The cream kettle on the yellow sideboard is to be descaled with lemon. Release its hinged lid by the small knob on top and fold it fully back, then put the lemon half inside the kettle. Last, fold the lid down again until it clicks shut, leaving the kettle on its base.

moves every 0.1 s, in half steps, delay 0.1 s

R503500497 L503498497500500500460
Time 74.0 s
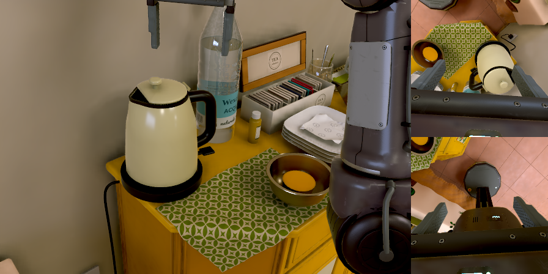C533 R618561391501600499599499485110e682521353 L497566419500600500401500515110e550518363

L495504493496506502460
L483512489487518503460
L474520494480534502500
L466524503477548499460
L464526512475560495460
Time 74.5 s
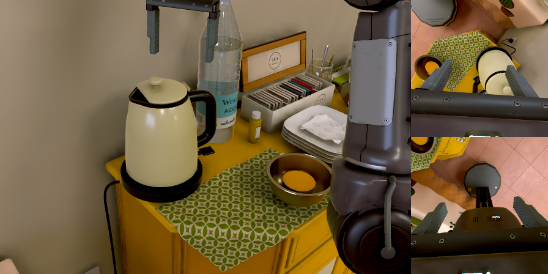C533 R618561391501600499599499485110e682521353 L492570418498599489406502533082e552519368

L468524517476566491460
L471522523479570488460
L471522525483572486469
L470522527489574485500
L467524530492574485500
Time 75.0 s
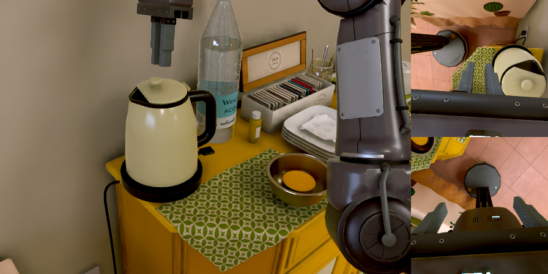C533 R618561392501600499599499485110e682521353 L483577425496596471446522581015e551527382

L464528530497574485500
L464530530504574483500
L467530530512572482500
L470532527520568483500
L472530524527562483500
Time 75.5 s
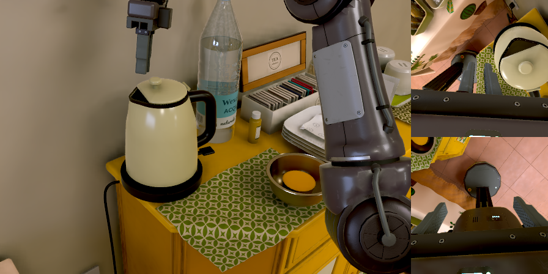C533 R618561392501600499599499485110e682521353 L473585434492597478515523596015e541529382

L479528522531554481500
L485528521535548480500
L489526519538544479500
L493518515532532483500
L499508507522518489500
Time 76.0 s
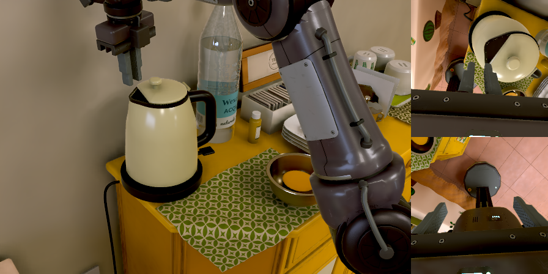C533 R618561391501600499599499485110e682521353 L467594441507599509559488580015e524527368

L502502504515510494500
L503500503512508495500
L503502503512508495500
L499504504514510493500e481510495
R499498494 L497504503515510492500e483514502
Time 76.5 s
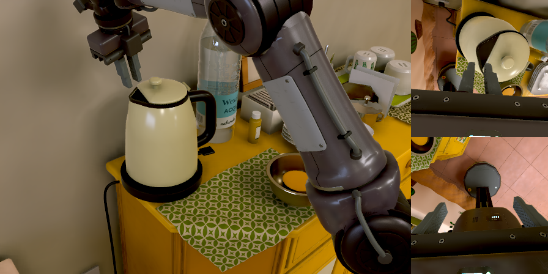C533 R618561391500600499599499485110e682521353 L467595443515596522566473570015e517529361

L499504502522512489500e472522503
L501504506533514486500e457534498
L504502508538516482500e449544499
L502500510542516480500e443554500
L504498508541512482500e450550498
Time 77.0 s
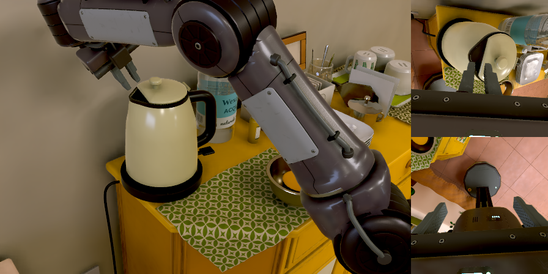C533 R618561391501600499599499485110e682521353 L466596446530585544569449551015e508535360

L503496505533508486500e463540498
L504494501523506491500
hold
hold
hold
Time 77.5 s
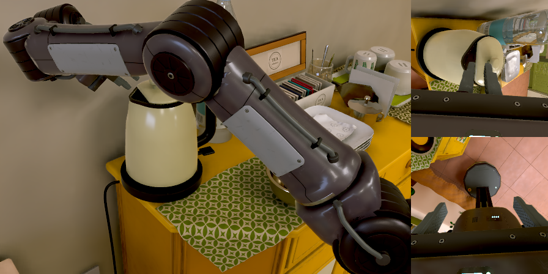C533 R618561391501600499599499485110e683521353 L466596447541570559566433534015e501542359

hold
hold
hold
hold
hold
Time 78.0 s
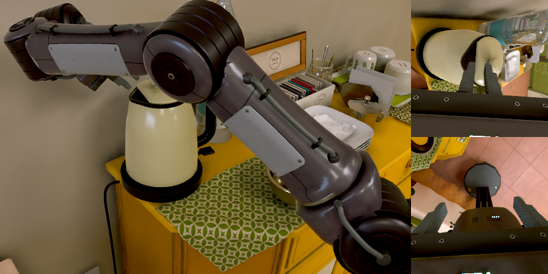C533 R618561391501600499599499485110e682521353 L466596447541570559566433534015e501543359

L504496495
hold
L504498495
L504500498
L511510506
L518520512500502500500
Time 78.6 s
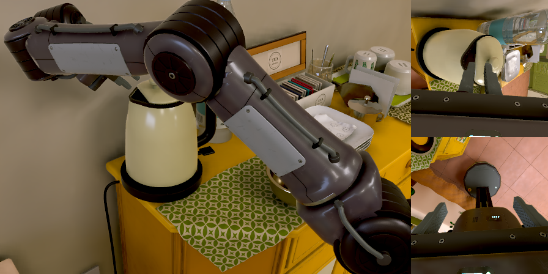C533 R618561391501600499599499485110e682521353 L467596447541570559566433534015e501542360

L522522518
L520522517500502500500
L517520514
L512516510
L507508504
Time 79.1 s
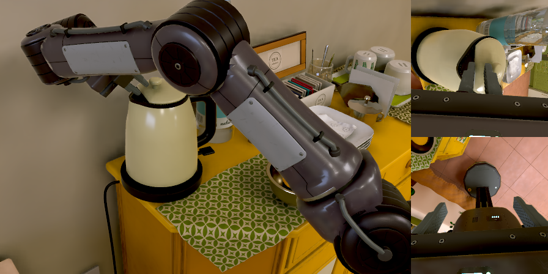C533 R618561391501600499599499485110e682521353 L471602452542570558566433534015e502542364

hold
hold
hold
hold
hold
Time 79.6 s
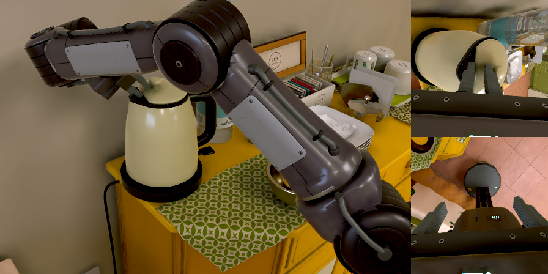C533 R618561391501600499599499485110e682521353 L471604453542570558566433534015e503542365

L507494498500500500523
L508494499
L508494499
hold
hold
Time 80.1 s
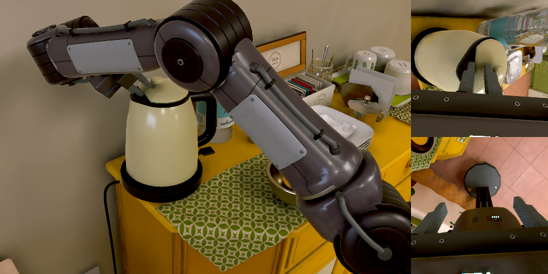C533 R618561391501600499599499485110e683521353 L472603453541570558566433534019e503542365

hold
hold
hold
L503498497
hold
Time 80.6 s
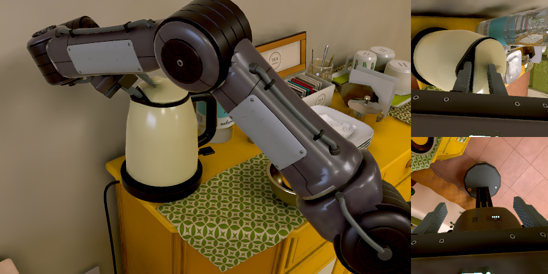C533 R618561391501600499599499485110e683521353 L472603453542570558566433534026e503542365

L505496497
hold
hold
hold
hold
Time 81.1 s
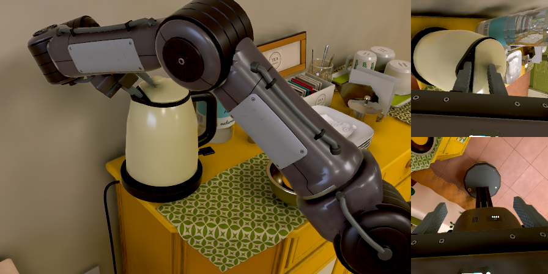C533 R618561391501600499599499485110e683521353 L472603453542570558566433534026e504542365

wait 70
L499500494502500501490
L497504495500500500490
L497504495500500500490
hold
hold
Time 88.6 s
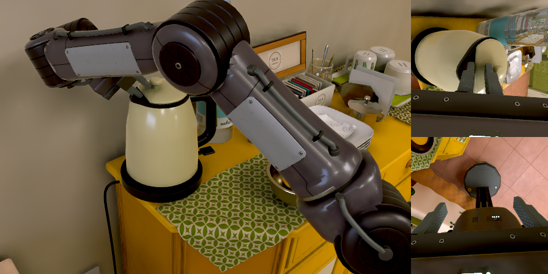C533 R618561391501600499599499485110e682521353 L471604453542570558566433533016e502543364

hold
hold
hold
L501498496500500500503
hold
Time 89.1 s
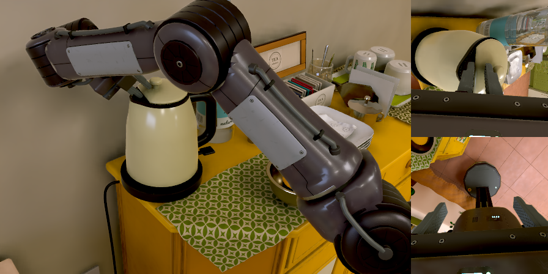C533 R618561391501600499599499485110e682521353 L471604453542570558566433533016e503543365

hold
L507500495500500500522
L509502492
L508504491
hold
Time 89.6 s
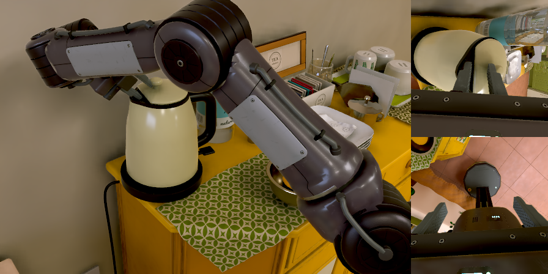C533 R618561391501600499599499485110e682521353 L472604453542569558566432533026e503542364

hold
hold
L507504495
hold
hold
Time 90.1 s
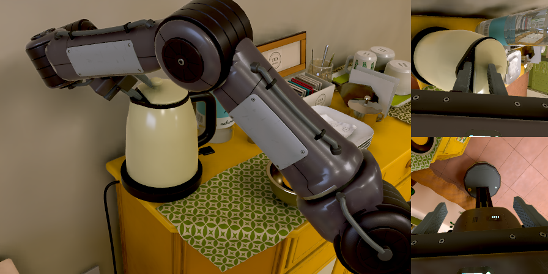C533 R618561391501600499599499485110e682521353 L472604453542569559565432533026e503542364

hold
hold
hold
hold
hold
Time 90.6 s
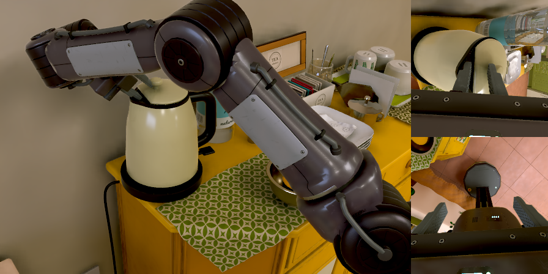C533 R618561391501600499599499485110e683521353 L472604453542569559566432533026e503542364

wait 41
L508504496501502498500
L510502498504502493500
L510502498505502488500
L508504499506500487500
L505514497505500488500
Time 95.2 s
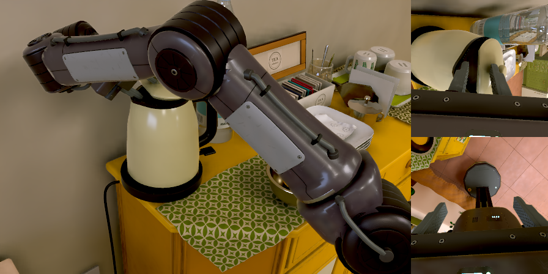C533 R618561391500600499599499485110e682521353 L473602453546565561562428530036e501544363

L507514498502500488500
L506516499499500492500
hold
hold
L507516498
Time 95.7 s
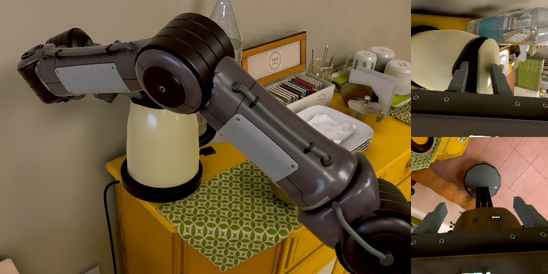C533 R618561391501600499599499485110e682521353 L473602453549560563558424528036e498547361

hold
L507510498496500499500
L505496497495500506500
L508482496490500518500
L511466499483500533500
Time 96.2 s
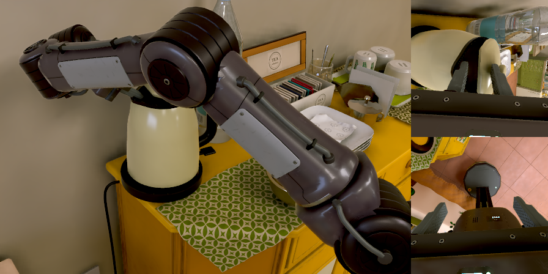C533 R617561392501600499599499485110e682521353 L473601453545565561563428531038e502543362

L519456502478500542500
L522454505477500546500
L523460506476500545500
L525464508476498545500
L524468509476498545500
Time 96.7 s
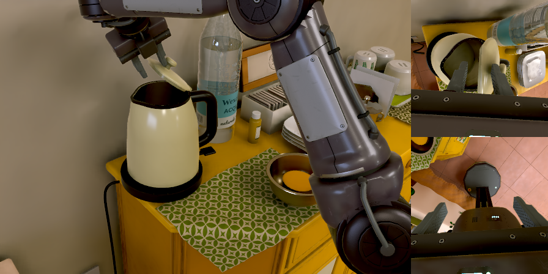C533 R618561391501600499599499485110e683521353 L477591455516587546583463541038e523529371

L527470512476500545500
L529472511476500545500
L534476512477498546500
L535478514479498545500
L534482512480500540500
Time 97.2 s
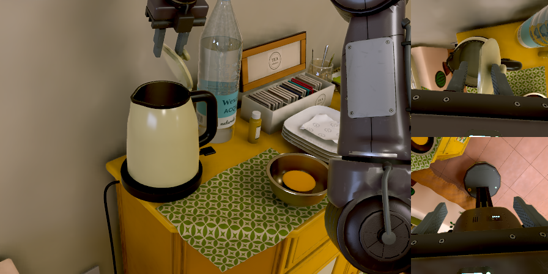C533 R618561391501600499599499485110e682521353 L485584459476594525588511546038e554527383

L528488510482500534500
L521492507487498525500
L513494503492498516500
L507498501496500507500
hold
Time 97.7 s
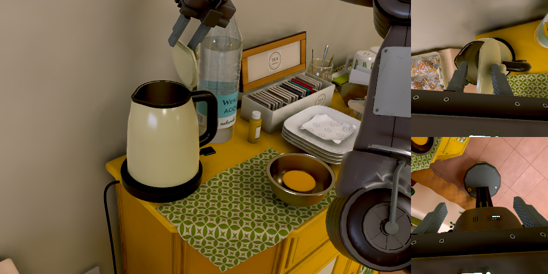C533 R618561391501600499599499485110e682521353 L491581462453587513582538543038e572535390

L503500497
hold
L507492498
L515476494
L525464492500500497500
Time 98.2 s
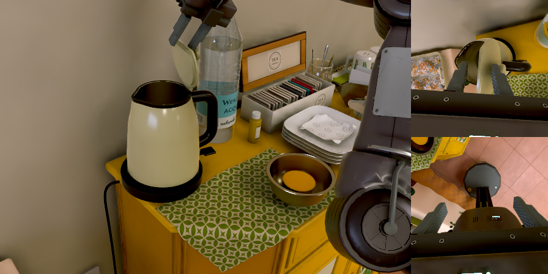C533 R618561391501600499599499485110e682521353 L491580462453587513582538543038e572535390

L539464491496498489500
L553482489493494484500
L570516493490494481500
L583544496489494478540
L588560495489494478540
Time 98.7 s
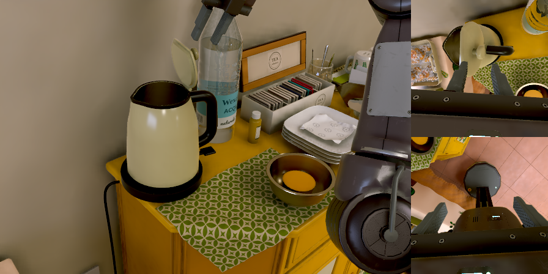C533 R618561391501600499599499485110e682521353 L507580461466594505585528544038e567529385

L590564489490494481540
L589566483492496485540
L584566476492496485540
L581566474492496485526
L578568471492496485500
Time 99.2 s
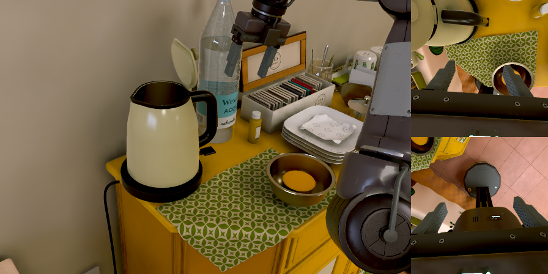C533 R618561391501600499599499485110e682521353 L531598457481598495587519546078e573529383

L577570470493494484500
L575570469493494484500
L575570466492496485500
L572572463490496484500
L569574461490494484500
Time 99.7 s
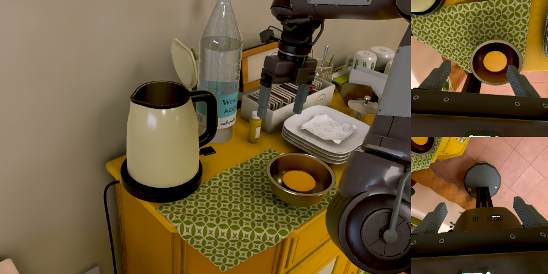C533 R618561391501600499599499485110e682521353 L549616450494599487587512548092e578530383

L562576463490494481500
L555578465488494480500
L543570470490494481500e494530539
L525554482492496485500e492532538
L512536489493498489500e487524531
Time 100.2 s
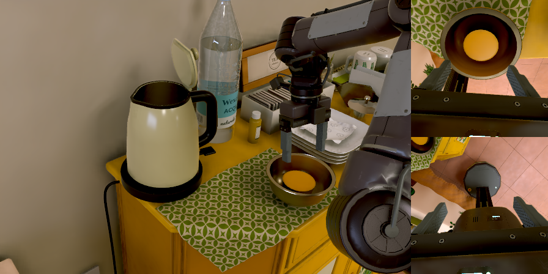C533 R618561391501600499599499485110e682521353 L564638441512596477585502553092e578536390

L505514494498498493500
hold
L501498496
hold
hold
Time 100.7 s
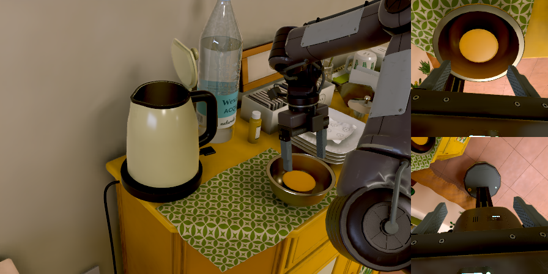C533 R618561391501600499599499485110e682521353 L564640441516596476585500553092e577537391

hold
L500500500
hold
hold
hold
L498518496e508520515
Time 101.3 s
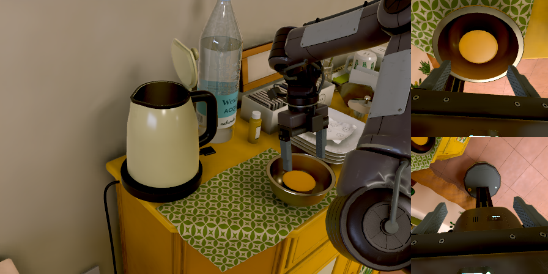C533 R618561391501600499599499485110e682521353 L564640441516596476585500553092e577538391

L497538495e518536525
L498552496
L500554497
L501546496
L501534496500500500476
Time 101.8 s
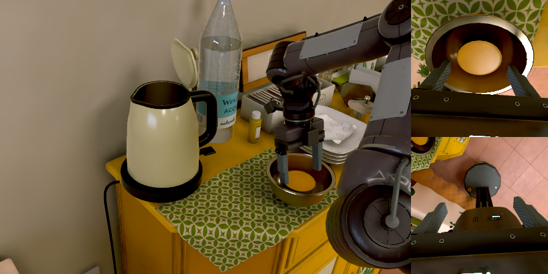C533 R618561391501600499599499485110e682521353 L563652441516596476585500553092e581546397

L501520496
L500508497
hold
hold
hold
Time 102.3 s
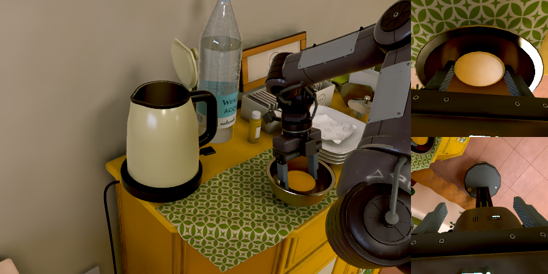C533 R618561391501600499599499485110e682521353 L563656440516596475585500553076e581547398

hold
hold
hold
L501500496500500500494
hold
L501500496
L501500496
hold
L501500496
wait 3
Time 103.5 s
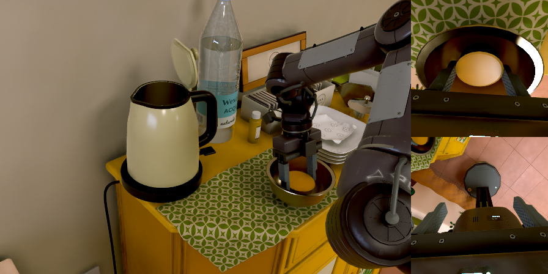C533 R618561391501600499599499485110e682521353 L563656440516596475585500553072e581547398

L501480496
L501456496
L501430496502498501500
L498416493500494503500
L481414482501482506500
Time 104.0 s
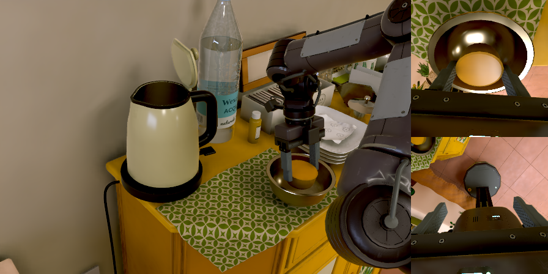C533 R618561391501600499599499485110e682521353 L563643440515596476583500555072e581540393

L463424467502472507500
L445432457502468507500
L431438451502470507500
L423444452502472507500
L420448455501472506500
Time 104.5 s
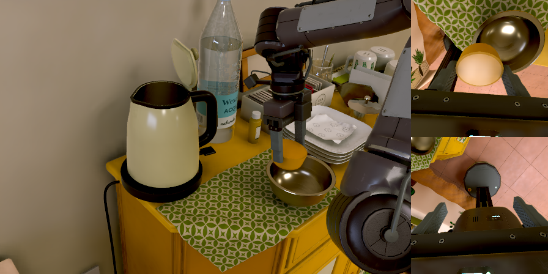C533 R618561391501600499599499485110e682521353 L547625429515597483565503576072e579529381

L415450461501474506500
L412450466502474507500
L411450473502472507500e453478485
L410452480502472504500
L407452490502472504500
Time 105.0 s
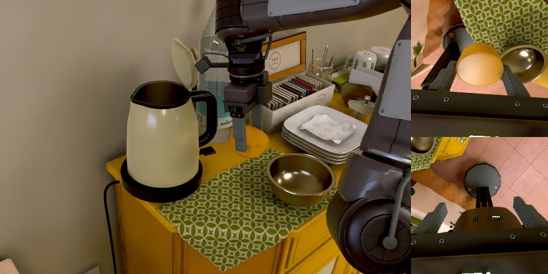C533 R618561391501600499599499485110e682521353 L525613422514598488545505589072e572524376

L405452502503470505500
L408452514503468505500
L411454525502468504500
L417456538502466504500
L421458549505466504500
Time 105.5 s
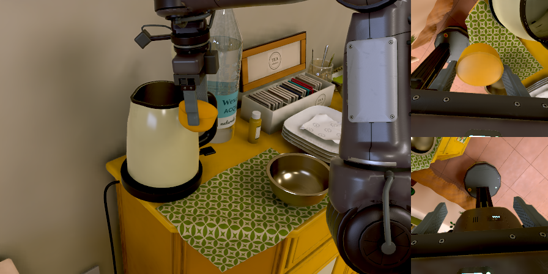C533 R618561391501600499599499485110e682521353 L497599427513599494513504599072e545522372

L429460558505466504500
L438466563505464504500
L449472564506464502500
L462478562506464502500
L474484556504464501500
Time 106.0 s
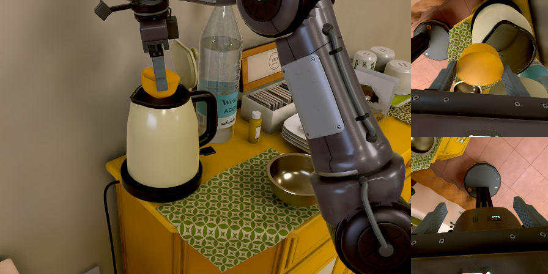C533 R618561391501600499599499485110e682521353 L480591444512599502479500598072e523529372

L482490547504464501500
L490496531504468501500
L497500516504476501500
L502500507503486500500
hold
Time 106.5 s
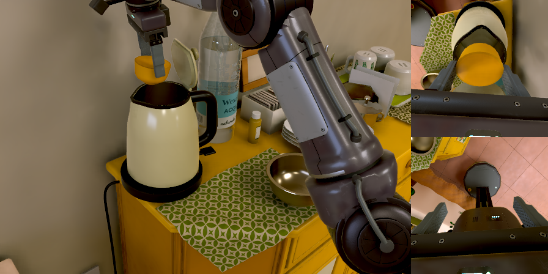C533 R618561391501600499599499485110e682521353 L477590453511599508456498590072e521533375

hold
hold
hold
hold
L505496497
hold
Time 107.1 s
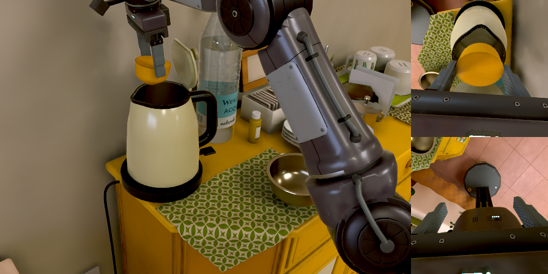C533 R618561391501600499599499485110e682521353 L477590453511599508455498589072e521533375

hold
hold
hold
L507514498
L512534502
L515548504
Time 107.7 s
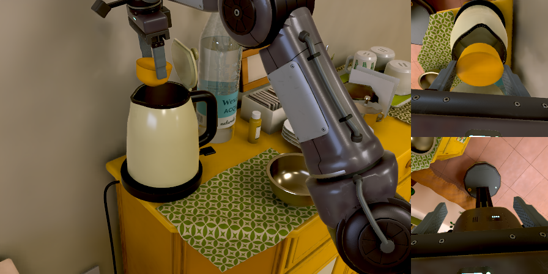C533 R618561391501600499599499485110e682521353 L478594453511599508455498589072e522533376

L515552504
L513548503
L512544502
L508538499
L507532498
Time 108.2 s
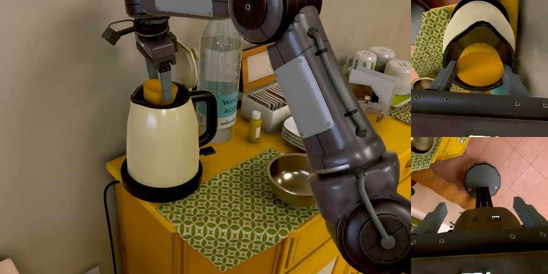C533 R618561391501600499599499485110e682521353 L481607455511599508455498589072e525534380

L507530498
L506530499
L506530499
L506530499
L506528499
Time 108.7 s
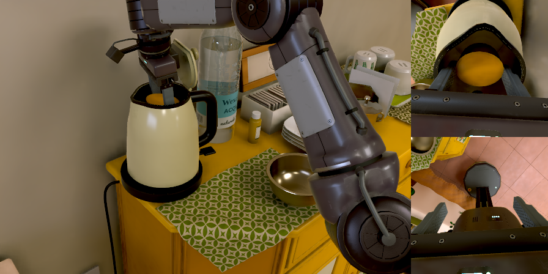C533 R618561391501600499599499485110e682521353 L482616456511599508455498589072e526535383

L507526498502500501510
L506516499502500501505
L504506498
hold
hold
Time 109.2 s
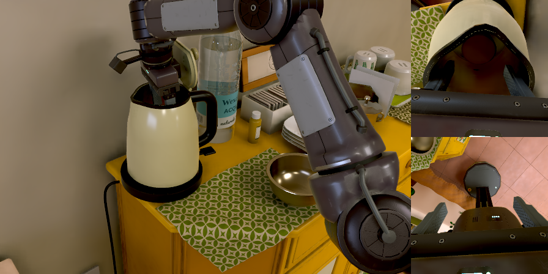C533 R618561391501600499599499485110e682521353 L482621456511599508455497589080e527536385

hold
hold
L499480494
L498460493
L496446492
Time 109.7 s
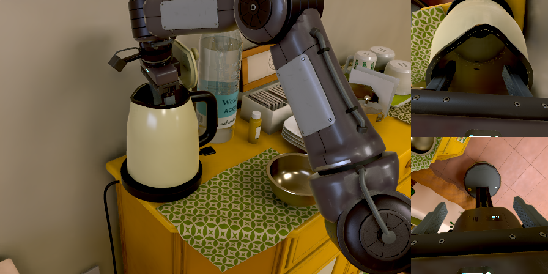C533 R618561391501600499599499485110e682521353 L482618456511599508455497589077e527536384

L498440490
L495436491
L493434489499500502474
L490424487500498510500
L490416484499494520500
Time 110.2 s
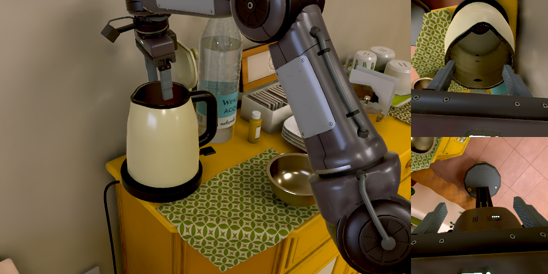C533 R618561391501600499599499485110e682521353 L480602454509599508455497589077e525533379

L502420476499492530500
L519428471499492536500
L541438479499492536500
L558452493499490536500e621492514
L570468516499490536500
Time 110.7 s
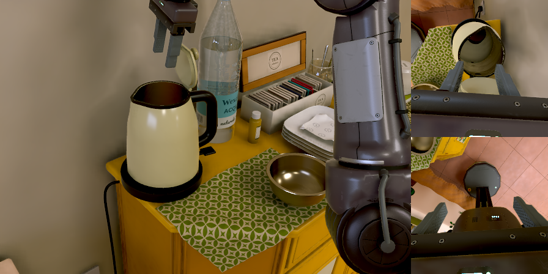C533 R618561391501600499599499485110e683521353 L484582449480598508451483585051e547523375

L577480538500492531500
L576490553500494528500
L565498556500494526500
L544504547501496521500
L523506532502496517500
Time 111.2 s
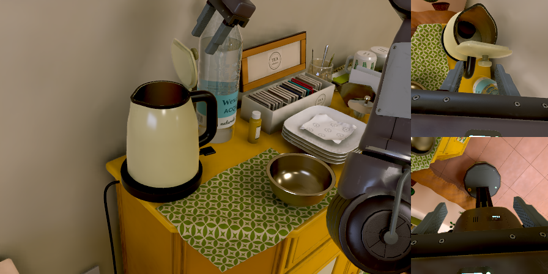C533 R618561392501600499599499485110e682521353 L503579462453588505452470582051e573528381

L508504512
L503500500500500503500
hold
hold
hold
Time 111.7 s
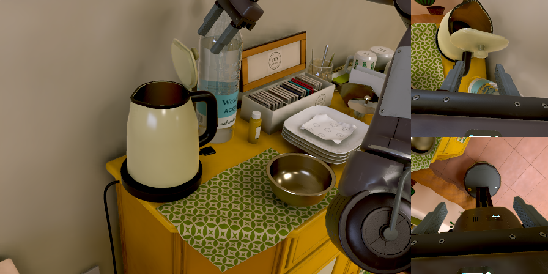C533 R618561391501600499599499485110e682521353 L505580465448585505453466581051e577531384

hold
L493506496
L482516493
L475522492498498499500
L477522494
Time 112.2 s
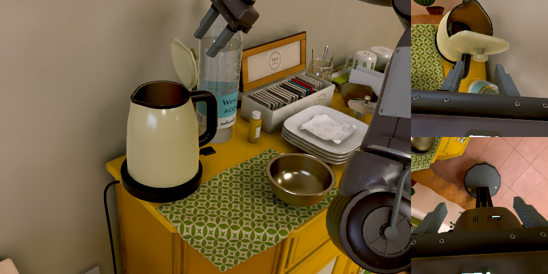C533 R618561391501600499599499485110e682521353 L501583465448585504452467581051e576532386

L481518495
L487514494500500500473
L492508494
L497504495
hold
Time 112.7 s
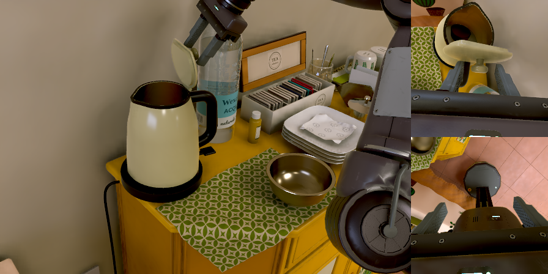C533 R618561391501600499599499485110e682521353 L497587464448585503452468581041e575533387

hold
hold
hold
L503500497500500500496
hold
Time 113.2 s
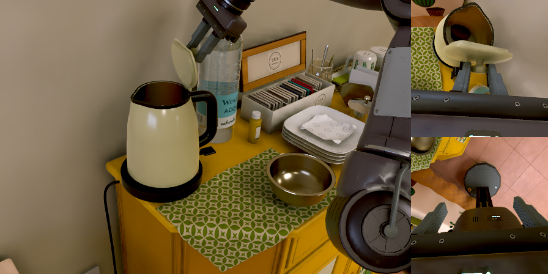C533 R618561391501600499599499485110e682521353 L497587464448585503452467581027e575533388

hold
L489498491506496489500
L477498484511494478500
L467500478513492472500
L462504477513490469500
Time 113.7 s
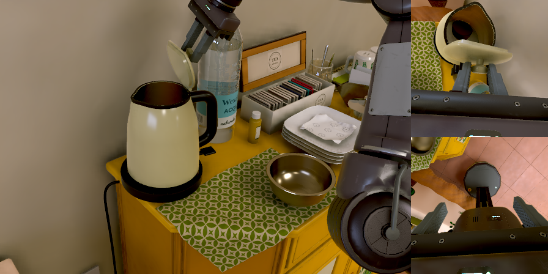C533 R618561391500600499599499485110e682521353 L494587463457590506446469578027e569530386

L462510477511490468500
L468514479510492466500
L473518480510494466500
L476520482508496468500
L477524484508496468500
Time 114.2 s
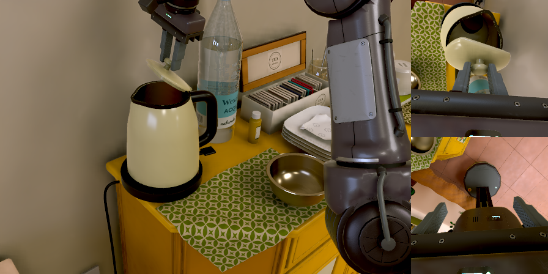C533 R618561391501600499599499485110e682521353 L484592457490599514431483570027e541526378

L479528485508496468490
L483530486507496470500
L486528489506498474500
L492524491505500481500
L497522495503500487500
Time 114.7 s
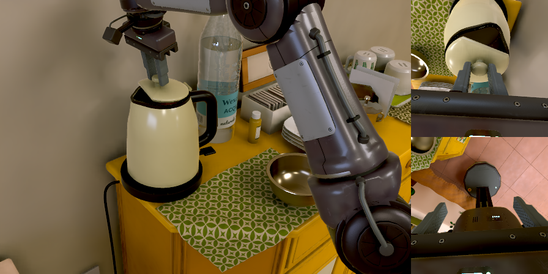C533 R617561391501600499599499485110e682521353 L479599454515597519427498568026e523530373

L499530494
L501542496
L501554496
L499562494494498498500
L500556497
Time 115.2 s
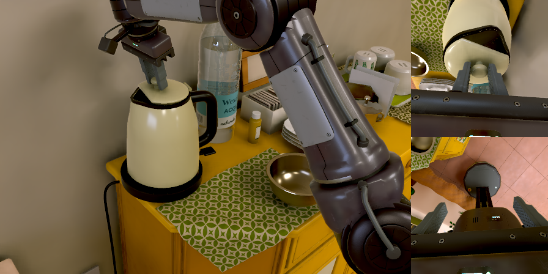C533 R619561390500600499599500485110e682521353 L479601454518596523427497568027e519532372

L500548497
hold
hold
L500522497
L500506497493500499515
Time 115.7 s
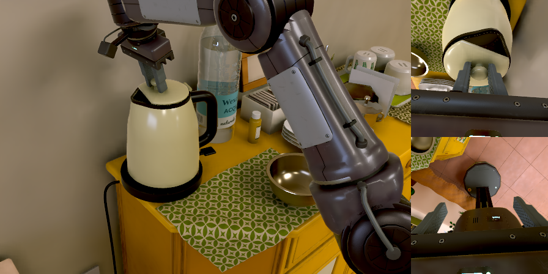C533 R618561391500600499599499485110e682521354 L479602454519596523426498568026e518533372

L501502498
L503500497497500500500
hold
hold
hold
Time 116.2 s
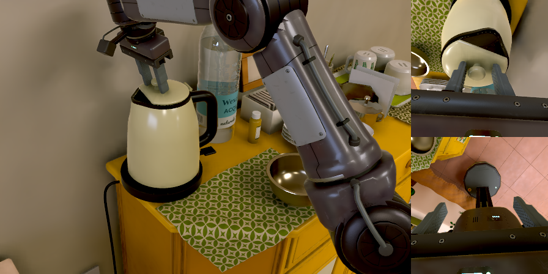C533 R617561392501600499599499485110e682521353 L478603455519596521427500568041e519532372

L504496495499500502520
L501484496
L499466494502500501500
L496446489
L493430486
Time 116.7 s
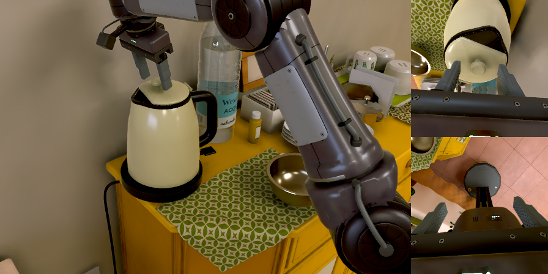C533 R618561391501600499599499485110e682521353 L478598454519596521426500568061e519532371

L494426485
L494430485
L496444489
L496464492
L499482494
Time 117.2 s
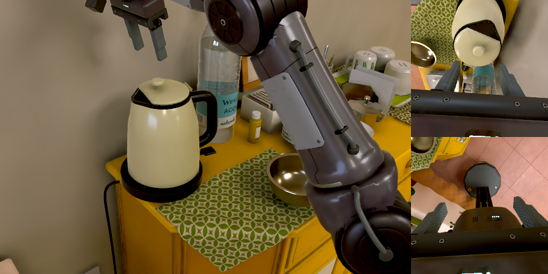C533 R618561391501600499599499485110e682521353 L476581451519596521426500568061e517531366

hold
L503498497
hold
hold
hold
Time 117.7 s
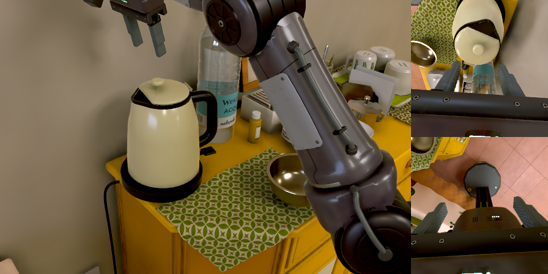C533 R618561391501600499599499485110e682521353 L476579451519596521427500568061e516531366

hold
hold
hold
hold
hold
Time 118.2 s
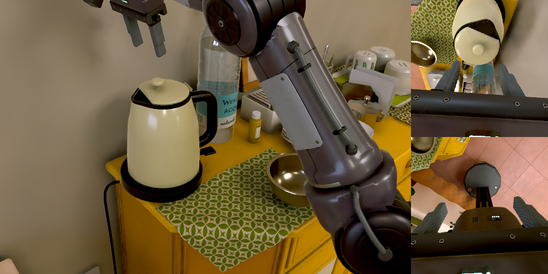C533 R618561391501600499599499485110e682521353 L475580451519596521427500568061e516531366

hold
hold
hold
hold
hold
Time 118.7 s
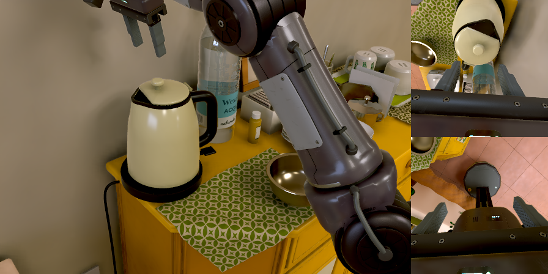C533 R618561391501600499599499485110e682521353 L475580451519596521427500568061e516531366

done
